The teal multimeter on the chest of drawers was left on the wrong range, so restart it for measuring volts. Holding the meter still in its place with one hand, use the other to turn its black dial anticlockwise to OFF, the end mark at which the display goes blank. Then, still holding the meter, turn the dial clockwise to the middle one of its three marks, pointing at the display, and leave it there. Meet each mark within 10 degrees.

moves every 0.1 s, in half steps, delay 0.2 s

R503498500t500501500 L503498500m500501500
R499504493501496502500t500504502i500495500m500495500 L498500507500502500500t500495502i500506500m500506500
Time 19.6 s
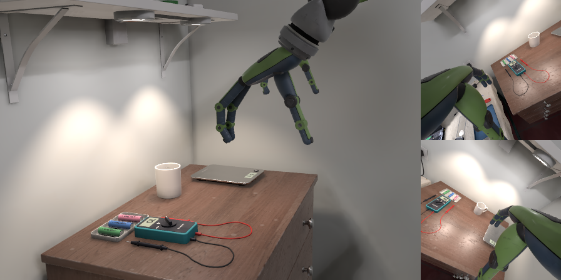C512 R555530550500600500408500538118t515472641i523610644m506610644e667437539 L524537430500600500592500462118t515527641i523390644m506390644e623435384

R490512482505490503500t500504502 L490504516498504501500t500489502i500512500m500512500
R476528460511480504500t500508502i500495500m500495500 L473514536497510503500t500489502i500512500m500512500
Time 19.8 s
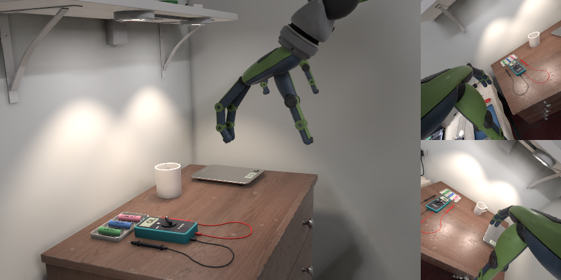C512 R555530550500600500408500538118t515473641i523610644m506610644e667437539 L524537430500600500592500462118t515528641i523390644m506390644e623435384

R459544438518468508500t500506501i500495500m500495500 L456522559495516504500t500491503i500512500m500512500
R446560420522456510500i500495500m500495500 L443532578495522504500t500491501i500512500m500512500
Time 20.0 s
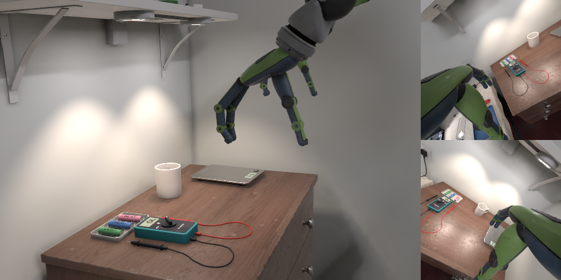C512 R553532548499600502406498535115t515476642i523606644m506606644e667437539 L523538432500600499592500460107t515520643i523398644m506398644e622436385

R437570409526450512500t500503501i500497500m500498500 L436536588497526505500t500491500i500512500m500512500
R433574405527448513500t500512503i500492501m500496500 L433538590495526507500t500495498i500512500m500512500
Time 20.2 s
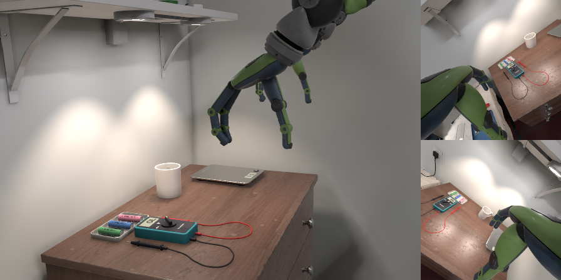C512 R549536542496600508403494524107t515481643i523603644m506603644e663438536 L518540438499600498589500455096t515516644i523405644m506405644e617438387

R432576403529446515500t500503501i500497500m500499500 L433540590495526507500t500498498i500511500m500511500
R433576405527446513500t500507501i500494500m500497500 L434542592495526507500i500505500m500505500
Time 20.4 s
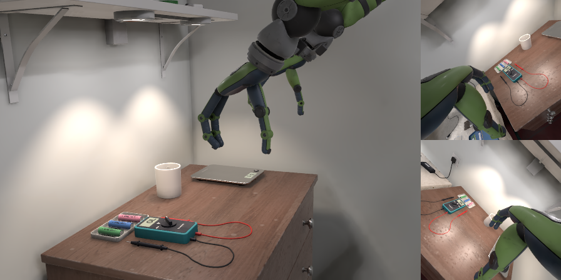C512 R542543534491598515401490507104t515482644i523601644m506602644e657441530 L511544446497600497585501448080t515509645i523413644m506413644e609442391

R434576409529446512500t500493497i500504499m500501500 L434544592495528507500t500492499i500504500m500504500
R431576412529448512500t500494498i500504500 L433546590495528507500t500489502
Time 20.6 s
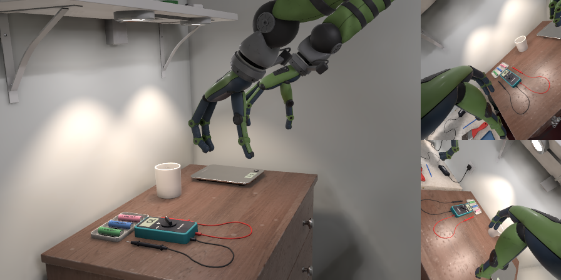C512 R535550526484596522402486489095t515488645i523597644m506600644e650444520 L505548454495600495581501441076t515511644i523420644m506420644e601447395

R429578416529446515500m500501500 L434548589495526507500t500493502i500501500m500501500
R425580420529446515500e438618387 L436552588495526507500t500491502i500508499m500504499
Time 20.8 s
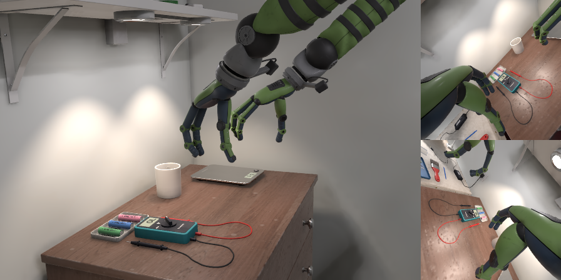C512 R529558518476593527406485471097t515486644i523598644m506600644e643450506 L498552463493600494575501434070t515506644i523421644m506421644e594454399

R424582425529446515500e439624418 L437554589497526508500t500499500i500501500m500501500
R421584428527448513500e441626448 L439560585497526508500t500497500
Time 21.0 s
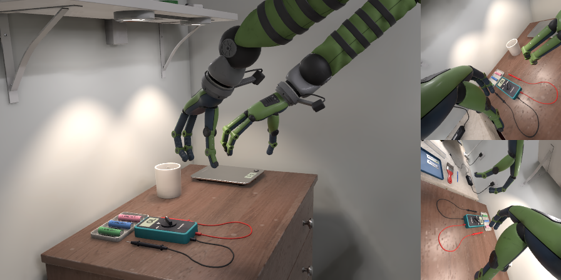C512 R521565510468590530413484454104t515482643i523600644m506601644e637459492 L492557471491599493569501428063t515501645i523422644m506422644e587462404

R421586434527448513500 L440564584495526507500t500492502i500502500m500502500
R419586443527448513500 L447570576495526507500t500497500i500498500m500499500
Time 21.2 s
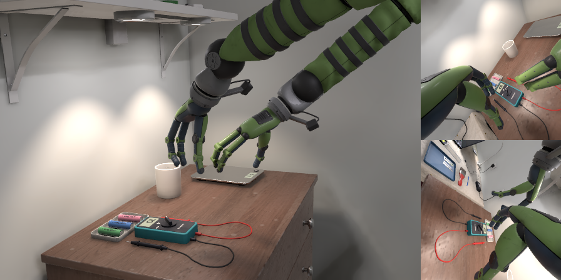C512 R515570505461586532420485442104t515482643i523601644m506601644e632470484 L487561477489599492564501423058t515498646i523426643m506424643e580472409

R419584456526450515500 L451574569495526507500
R425574472522454513500 L464574553495522507500
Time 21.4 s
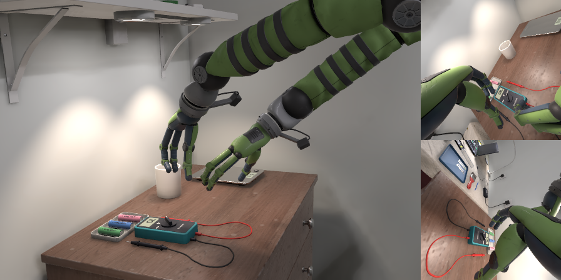C512 R505580497450581532435490425104t515482643i523601644m506601644e627481481 L480569486486599492556501417054t515494646i523425644m506424644e575483414

R436562487518462511500 L476570537497518505500
R453544501512472508500 L489554520498514504500
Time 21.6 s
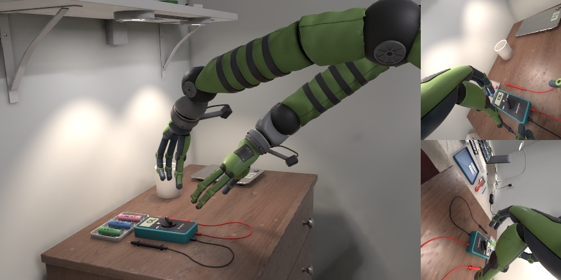C512 R497588492442576530448494415104t515482643i523601644m506601644e622493482 L475576492484598491549500413057t515495646i523423644m506423644e572495421

R470528508510482505500 L498536510500510503500
R482512507505490503500 L503520503
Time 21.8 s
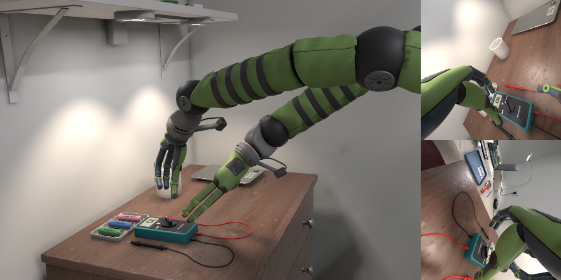C512 R491593491437573527458498409104t515482643i523601644m506601644e618503485 L472582495482598491544500410057t515495646i523423644m506423644e570506426

R494504505
L503500500
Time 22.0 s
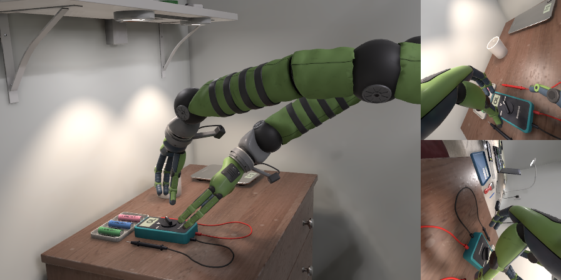C512 R488596491435571526463500407104t515482643i523601644m506601644e616510488 L472586496482598492541500409057t515495646i523423644m506423644e570511428

hold
hold
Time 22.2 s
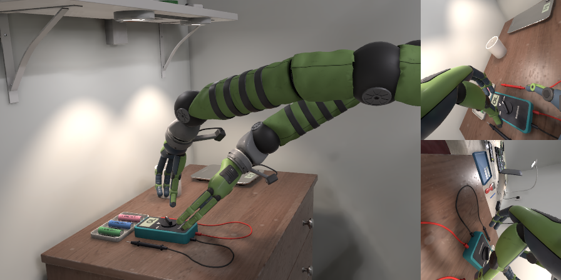C512 R487596491434571526464500407104t515482643i523601644m506601644e615512490 L472586496481598492541500409057t515495646i523423644m506423644e570512428

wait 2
R504496502 L506494500
R505494503
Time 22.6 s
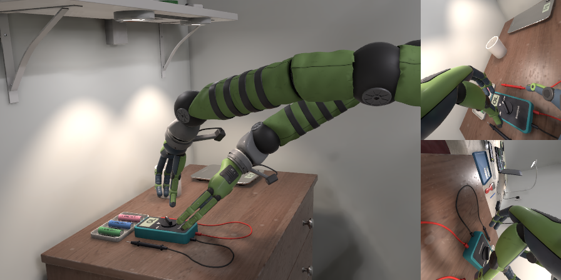C512 R487596492434571526464500407104t515482643i523601644m506601644e615512490 L472586496481598492541500409057t515495646i523423644m506423644e570512428

L506494500
L506496500
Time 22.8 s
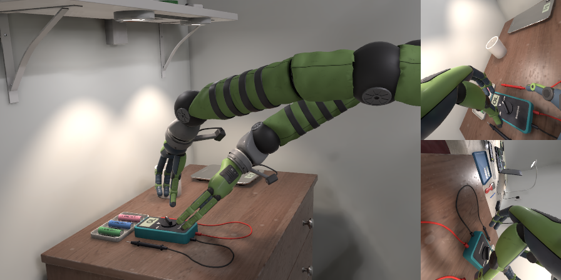C512 R487596492434571526464500407104t515482643i523601644m506601644e615512490 L472586496481598492541500409057t515495646i523423644m506423644e570512428

hold
hold
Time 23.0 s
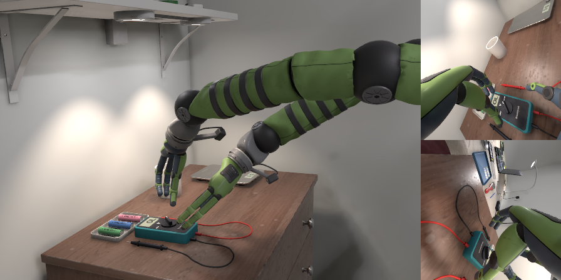C512 R487596492434571526464500407104t515482643i523601644m506601644e615511490 L472586496481598492541500409057t515495646i523423644m506423644e570511428

R500504503 L506502500t500499500
R494512505t500502500i500498500m500498500 L504510502t500494501i500504500m500502500
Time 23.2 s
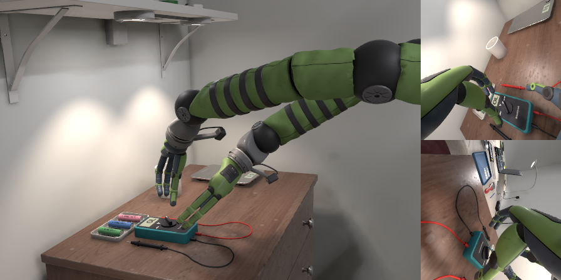C512 R487596492434571526464500407104t515482643i523601644m506601644e615511490 L472586496481598492541500409057t515495646i523423644m506423644e570511428

R487526509t500504501 L503522500498500501500t500498500i500502500
R482536510t500502500 L503532500t500495501i500503500
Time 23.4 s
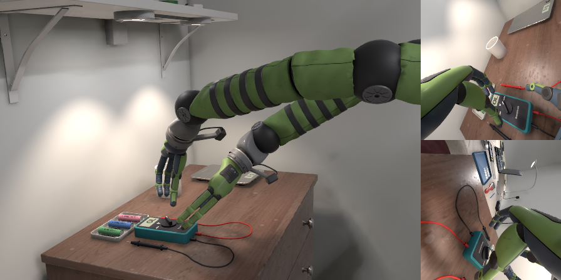C512 R487596492434571526464500407104t515482643i523601644m506601644e615511490 L472586496481598492541500409057t515494646i523423644m506423644e570511428

R485540507 L503538500t500502500m500502500
R490536504t500505501i500497500m500498500 L504542502m500501500
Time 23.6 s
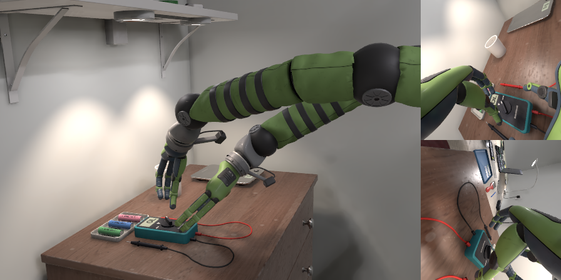C512 R485599493434571526464500407100t515484643i523599644m506599644e614515492 L472589496481598491541500409052t515491646i523425644m506424643e570512428

R496528501t500500499i500498500 L506538500
R500518503t500501502i500493500m500492500 L504534499
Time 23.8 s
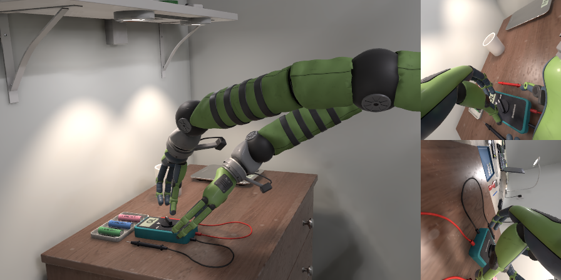C512 R484603493434571526464500407099t515485643i523599644m506599644e613521494 L472593496481598491541500409050t515491646i523426644m506425643e570514428

Rt500508500i500489500m500488500 L504528499
R504500502t500509504i500497500m500498500 L504520502t500498500i500503500m500502500
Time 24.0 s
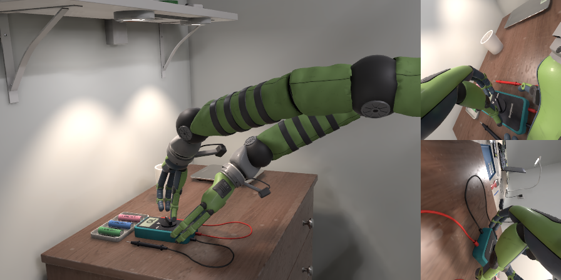C512 R483606493434571526464500407095t515487643i523597644m506597644e613525496 L472597496481598491541500409052t515493646i523426644m506425643e570517429

Rt500499501i500499500m500499500 L504514502t500496500i500505500m500505500
Rt500501499i500497500m500501500 L504508502i500504500
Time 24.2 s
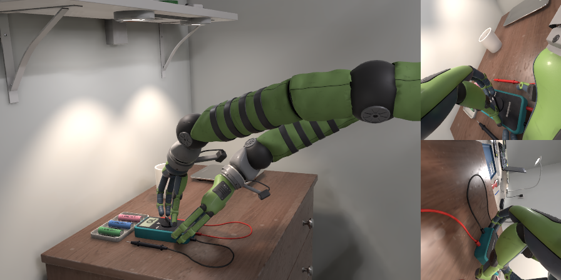C512 R483607493434571526464500407084t515490645i523590644m506589644e613526496 L472599496481598491541500409052t515493646i523426644m506425643e570519429

Rt500504501i500497500m500498500 Lt500499500i500501500m501500500
R504498502t500509501i500493499m500495499 Lt500494501i500504500m500501500
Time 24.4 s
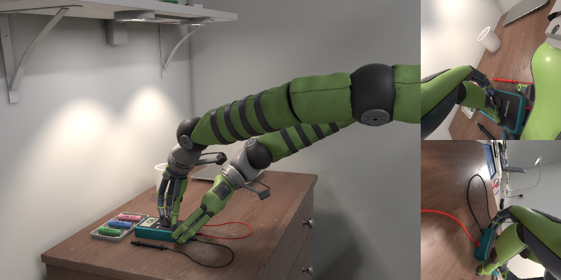C512 R483607493434571526464500407087t515490646i523591644m506591644e613526496 L472601496481598491541500409046t515491646i523429644m506429643e570521430

Rt500497499i500500499m500496500 Lt500489501i499507498m500503499
Rt500501500i500495500m500498500 Lt500482501i499511497m500506498
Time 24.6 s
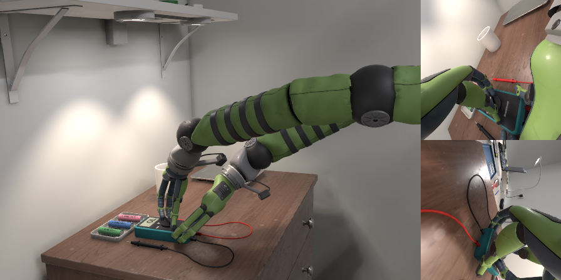C512 R483607493434571526464500407083t515491646i523589644m506590644e613526496 L472601496481598491541500409045t515490646i523430644m506429643e570521430

Rt500509502i499491500m500497500 Lt500482501i499511497m500506498
Rt501519504i499487499m500496499 Lt501486501m500507499
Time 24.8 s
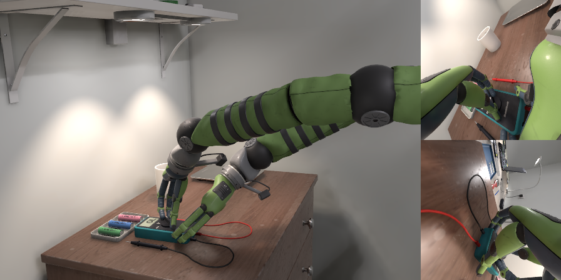C512 R483607493434571526464500407084t515490645i523588643m506588644e613526496 L472601496481598491541500409036t515484647i523434643m506431643e570521430

Rm500495499 Lt501489501i499508499
Rt501517502i499487498m500494499 Lt501488500i499509498
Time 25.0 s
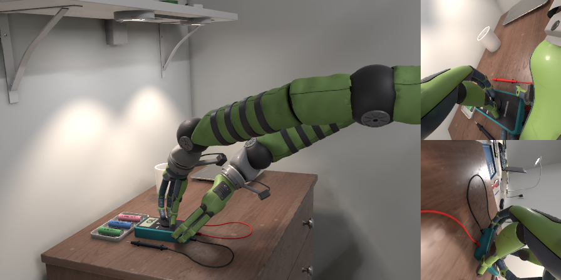C512 R483607493434571526464500407081t514491646i523587644m506588644e613526496 L472601496481598491541500409032t515481647i523435643m506431643e570521430

Rt501515502 Lt501491500i499507498
Lt501488500i499508498
Rt502517503i499486499 Lt501485500i499509497m500507498
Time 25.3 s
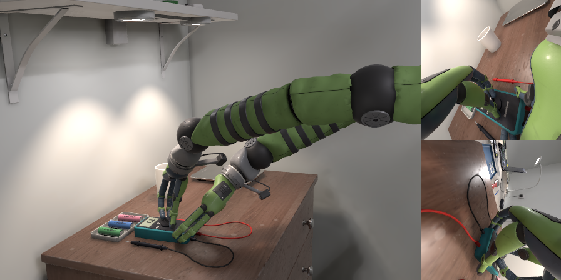C512 R483607493434571526464500407080t514493646i523587644m506588644e613526496 L472601496481598492541500409032t515481648i523436643m506432644e570521430

L504498499502492499500t501483500i499510497
L503498500502482496500t501482500i499511497m500508498
L501498502503464492500t501483500
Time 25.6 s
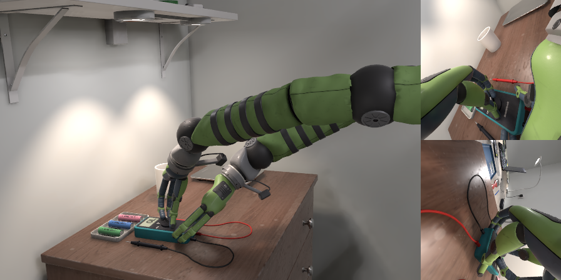C512 R483607494434571526464500407081t514492644i523587644m506588644e613526496 L472601496481598492541500409032t515482647i523436643m506433644e570521430

L501498502506446489500t501485500i498510497
L501498502511428485500t501487501i498509498m500507498
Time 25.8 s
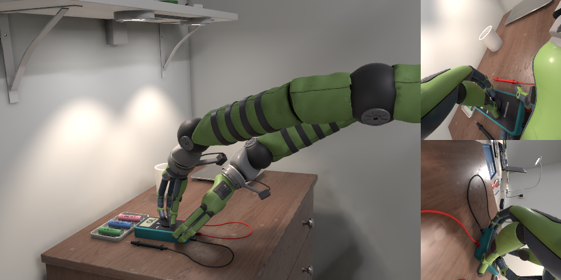C512 R483607494434571526464500407081t514491644i523587644m506588644e613526496 L472601496482598492545501411031t515481647i523436643m506433644e570520430

L501498502515416484500t501489500i498508498m500505498
L502498499518412487500t501491500i499507498
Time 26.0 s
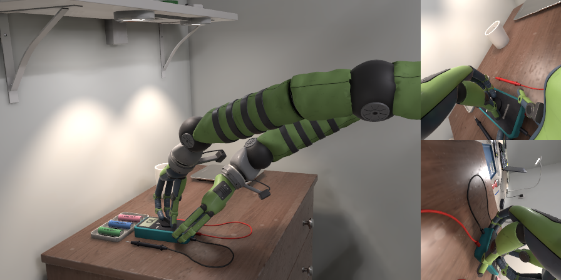C512 R483607494434571526464500407081t514491644i523587644m506588644e613526496 L472601496487599491558500419031t515481647i524436643m506434644e570518432

Rt503517504 L502498499521412490500t501492500
L503498497520412493500t501492501i499506499m500504499
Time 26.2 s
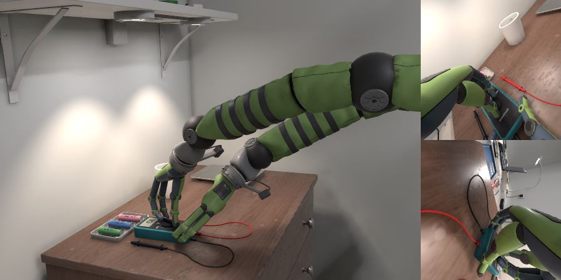C512 R483607494434571526464500407081t514491644i523587644m506588644e613526496 L472601497494600494577500436031t515481647i523436644m506434644e572516436

L504498499520410496500t501494501i499505499
L504498499519412497500t501495501i499504499m500502500
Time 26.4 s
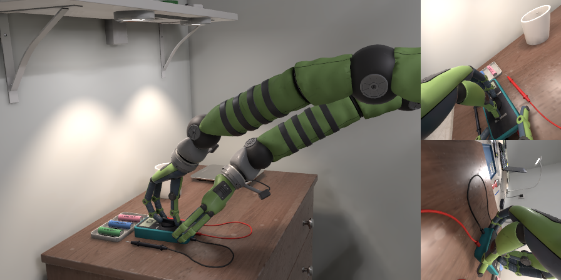C512 R483607494434571526464500407081t514491644i523587644m506588644e613526496 L472601497499600499592501460031t515481647i523436644m506434643e574512440

L504500499517416501500t501496500
L506500498515428502500t500497500
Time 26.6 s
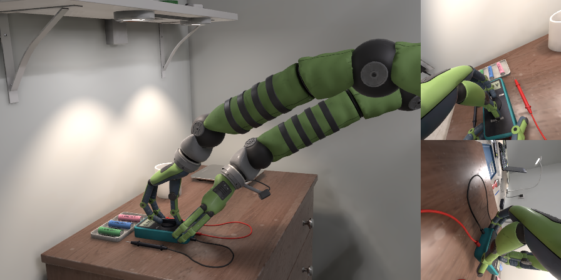C512 R483606494434571526464501407081t514492644i523587644m506588644e613526496 L472601497500600506599500487031t515481647i524436644m505434643e576510446

L507500499512442505500i499503499
R503500500498500501500 L506500500508458503500t499495500i499504499m501502500
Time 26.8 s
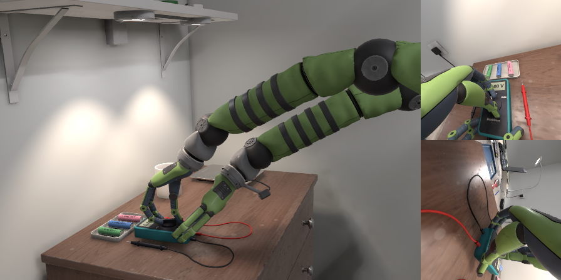C512 R483606494434571526464501407081t515492644i523588644m506588644e613526496 L472601497498599512599500514030t516481647i523436644m505435643e579511452

L506500500504472502500
Rt503518504 L504500502500486500500
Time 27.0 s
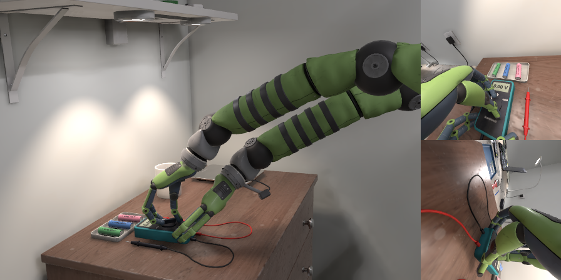C512 R483606493434571526464501407081t515492644i523588644m506588644e613526496 L472601497494599516594500534031t516482647i523436644m505435643e581511456

hold
hold
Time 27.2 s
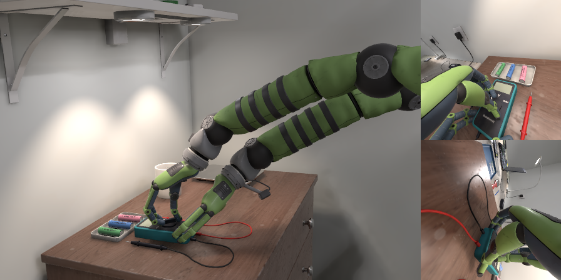C512 R483606494434571526464500407081t514491644i523587644m506588644e613526496 L472601497492598517590500543030t516481647i524437644m505435642e582513457

Lt500497500
Lt500498500i499503499m500502501
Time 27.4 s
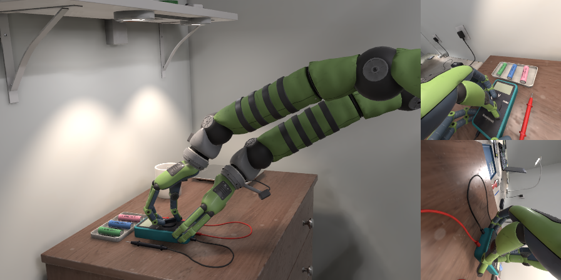C512 R483606494434571526464500407081t515492644i523587644m506588644e613526496 L472601497491598516589501545030t515481647i524437644m506435642e582514458

Li499502499
L504500499500510500500t500499500
L504500499499522498500
L503500500493542498500
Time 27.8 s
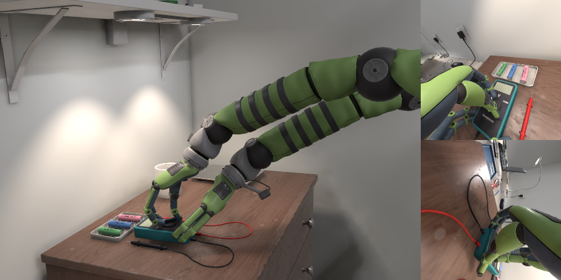C512 R483606494434571526464500407081t515492644i523588644m506588644e613526496 L472601497491598516589501545031t515482647i524437644m505435643e582514458

L501500502489558496500t499500500i499502500m501501501
Rt504518504 L501500502485570498500
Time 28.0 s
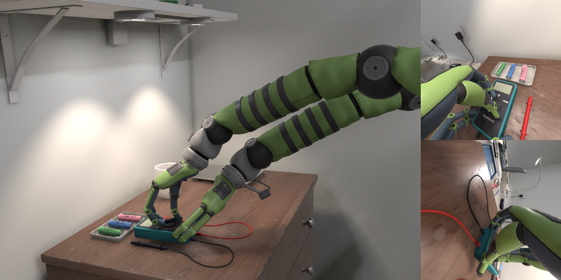C512 R483606494434571526464500407081t515492644i523587644m506588644e613526496 L472601497492598516592501540031t515482647i524436644m505435643e582513457

L501500502485574498500
L503500500483572499500i500501499
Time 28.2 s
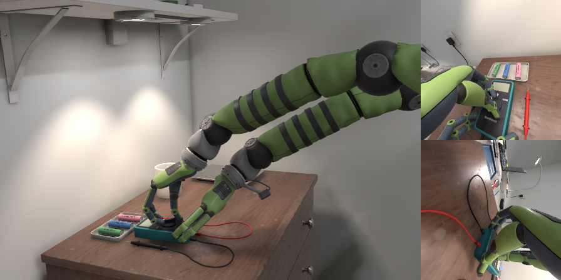C512 R483606494434571526464500407081t515492644i523587644m506588644e613526496 L472601497496599513597501524031t515482647i523436644m505436643e581511454

L503500500484566500500
L503500500489552502500
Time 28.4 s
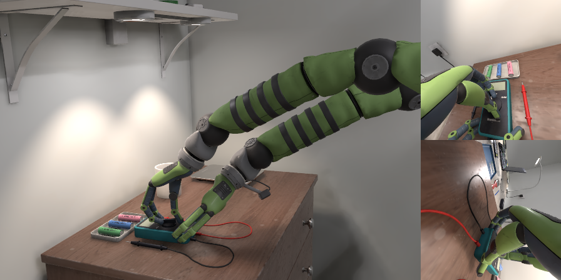C512 R483606494434571526464500407081t515492644i523587644m506588644e613526496 L472601497499600508600501501031t515482647i523436644m506435643e578510450

L503500500494536502500
L503500500498520501500
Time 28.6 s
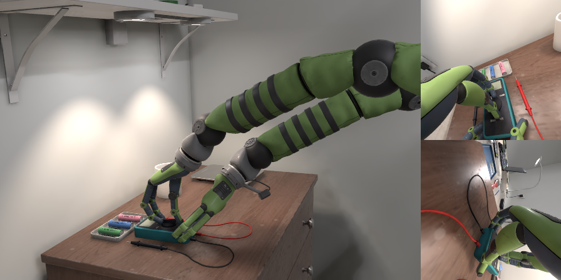C512 R483606494434571526464500407081t515492644i523588644m506588644e613526496 L472601497500600503598500480031t514482647i524436644m506435644e576511446

Lt501499500i499502500
hold
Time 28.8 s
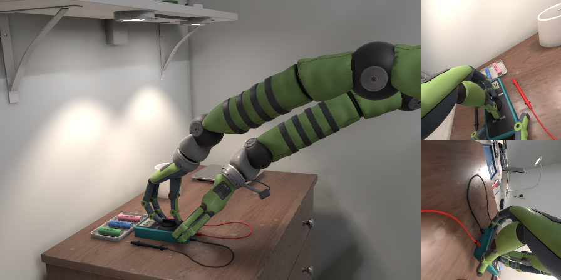C512 R483606494434571526464501407081t515492644i523588644m506588644e613526496 L472601497500600500595500468031t514483646i524437644m506436644e575512443

hold
R503500500 L506498500t500499500i499501500
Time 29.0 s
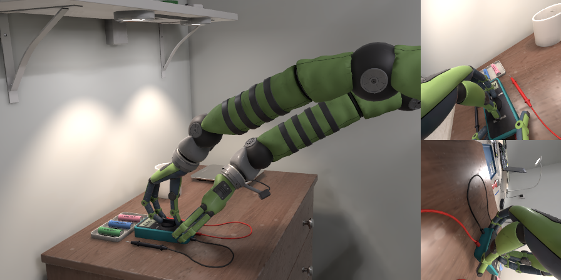C512 R483606494434571526464501407081t515492644i523588644m506588644e613526496 L472601497499600500593501465031t514483646i524437644m506436644e574512442

L506496500i500501500
Lt500501500i500499500m500499500
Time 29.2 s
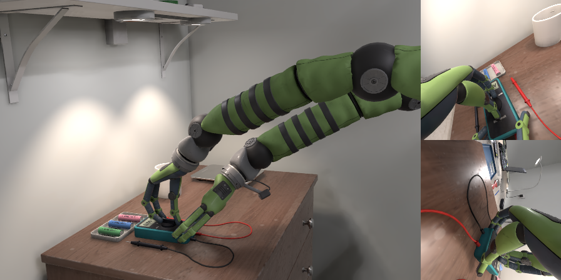C512 R483606494434571526464501407081t515492644i523588644m506588644e613526496 L472601497499600500593501464031t515483647i524437644m506436644e574512442

L503492500t500502500m500499500
L503486500t500503500i500498500m500498500
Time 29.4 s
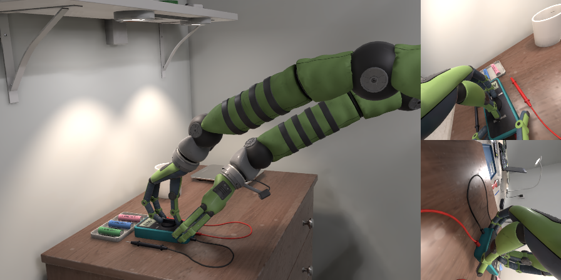C512 R483606494434571526464501407081t515492644i523588644m506588644e613526496 L472601497499600500593501464032t515482647i524436644m506435644e574512442

Rt503514504i499489499m500495499 L503480500t500503500i500497500m500497500
Rt501505502i500496500m500498500 L504466499t500505500i500494500m500495500
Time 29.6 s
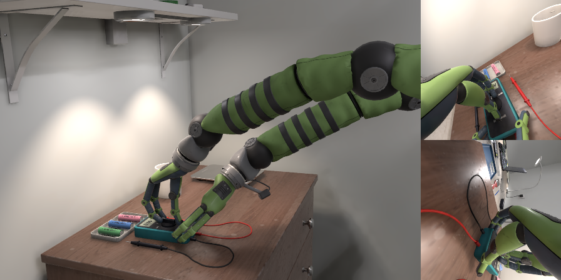C512 R483606494434571526464501407081t515492644i523588644m506588644e613526496 L472600497500600500593500464034t515484647i524435644m506434644e574511442

Rt500499501i500501500m500501500 L505452496t500510499i499488499m501489499
Rt500498502i500501500m500502500 L506440492t500515498i499484499m501485499
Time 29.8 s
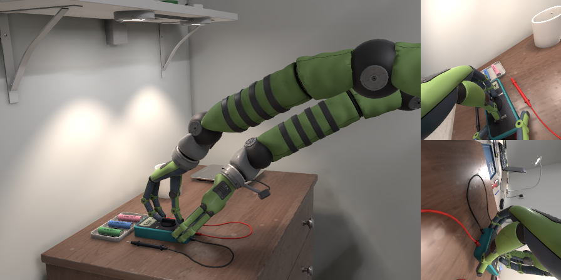C512 R483606494434571526464500407081t516492644i523588644m506588644e613526496 L472600497500600500593500464037t515485647i524434644m505433644e574511441

Rt501504501i500502500m500502500 L508432488t500517498i499483500m500484500e501454480
Rt500498498i500503500m500503500 L510426481t500512498
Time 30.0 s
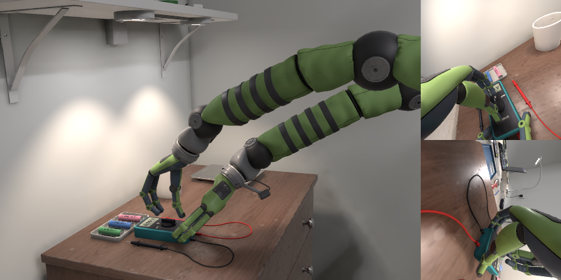C512 R483606493434571526464500407084t515490645i523589644m506589644e613526496 L473594496499600500593501464050t515491646i524426644m506426644e575507441

R504494502t499491497i500507500m500507500 L513426473i500495500m500495500
R507486499t500489497i500510500m500509500 L516430467
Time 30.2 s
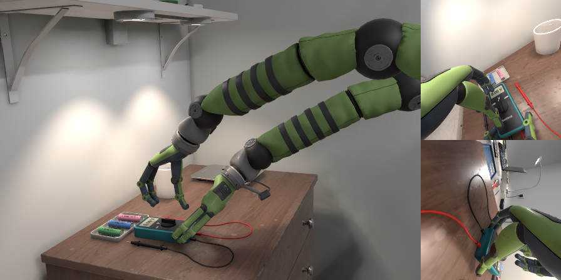C512 R483607493434571526464500407084t515491646i523590644m506590644e613526496 L473588495499600500593501464071t515502645i523415644m506415644e575502439

R514474498t500490498m500507500 L518434463499500498500
R530454495t500496499i500504500 L518440460
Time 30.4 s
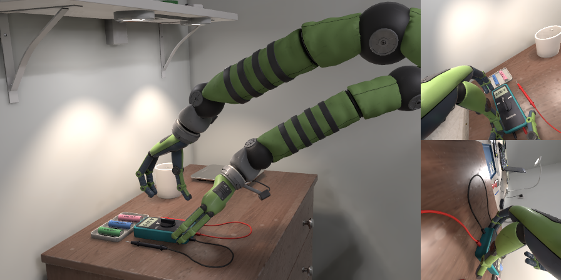C512 R483607494434571525464500407093t515486644i523594644m506594644e613526496 L474582492499600500593501464077t514505644i523413644m506413644e576496436

R547438493t500501500e515406453 L519446457
R570426492t500497500i500505500m500505500 L518456460
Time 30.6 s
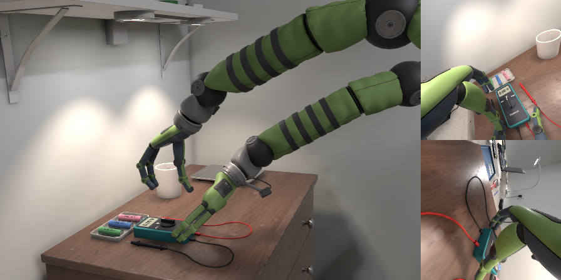C512 R484604493434571525464500407105t515480643i523600644m506599644e613523495 L475576489499600500593501464078t514505644i523413644m506413644e577489433

R585426495t500496499 L517464464
R591434498 L513474470
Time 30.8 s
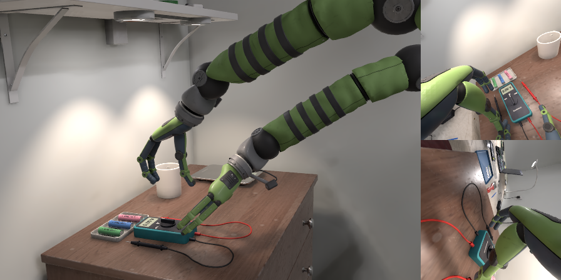C512 R488598492434570525464500407103t515482643i523600644m506600644e614514491 L477571485500600500593500464078t514505644i523413644m506413644e578483430

R586448502 L512478477
R568466502 L508484482
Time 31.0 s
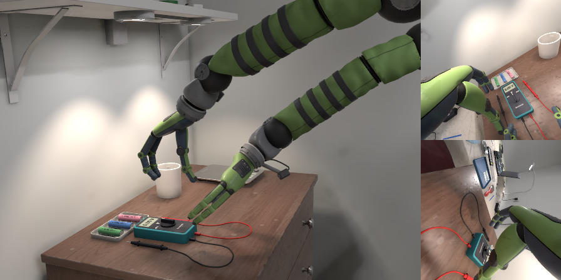C512 R496592492433570525464499407112t515477643i523604644m506604644e618502486 L478568482500600500593500464078t514505644i523413644m506413644e579479427

R545480503e520468480 L506490489
R524490503
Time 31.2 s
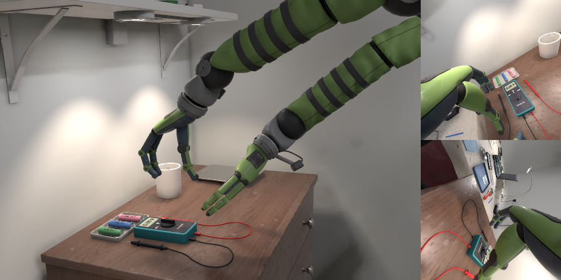C512 R504587492433570525464499407112t515477643i523605644m506604644e621493482 L479567479500600500593500464078t514505644i523413644m506413644e580477425

hold
hold
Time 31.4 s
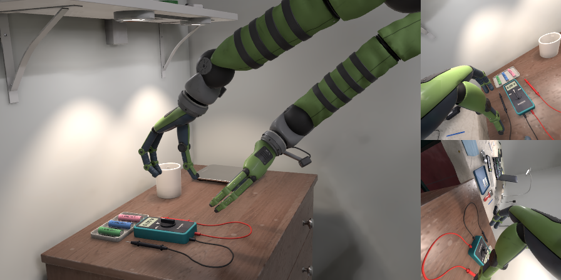C512 R507586492433570525464499407112t515477643i523605644m506604644e624488480 L479566478500600500593500464078t514505644i523413644m506413644e580475424

R503498500
hold
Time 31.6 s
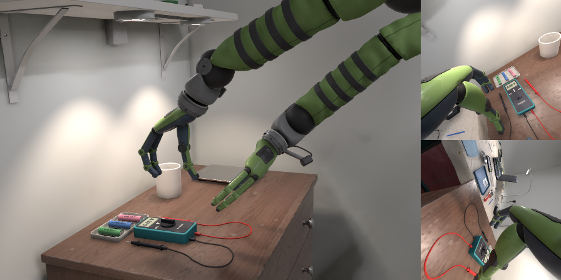C512 R508585492434570525464500407112t515477643i523605644m506604644e624488479 L479566478500600500593500464078t514505644i523413644m506413644e581476424

hold
hold
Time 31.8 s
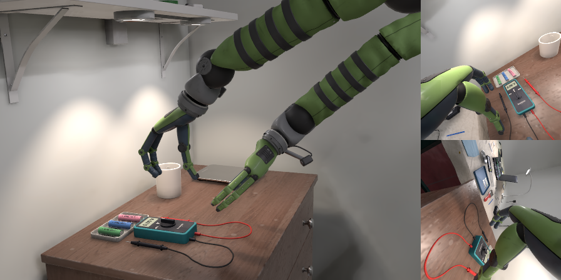C512 R508585492434571525464500407112t515477643i523605644m506604644e624488479 L479566478500600500593500464078t514505644i523413644m506413644e581476424

R503498500
hold
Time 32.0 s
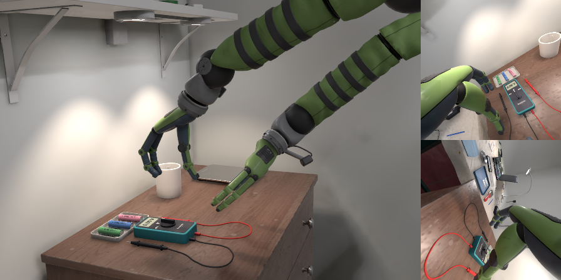C512 R508586492434571525464500407112t515477643i523605644m506604644e624488479 L479566478500600500593500464078t514505644i523413644m506413644e581476424

L503496500
hold
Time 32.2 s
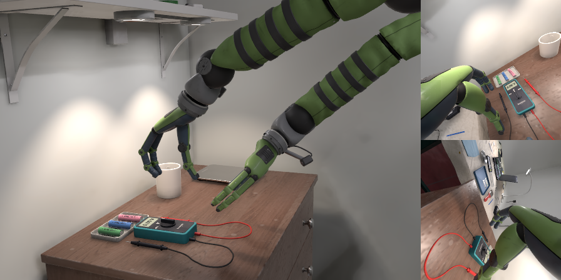C512 R508586492434571525464500407112t515477643i523605644m506604644e624488479 L479566478500600500593500464078t514505644i523413644m506413644e581476424

hold
hold
hold
hold
hold
R503498500
done
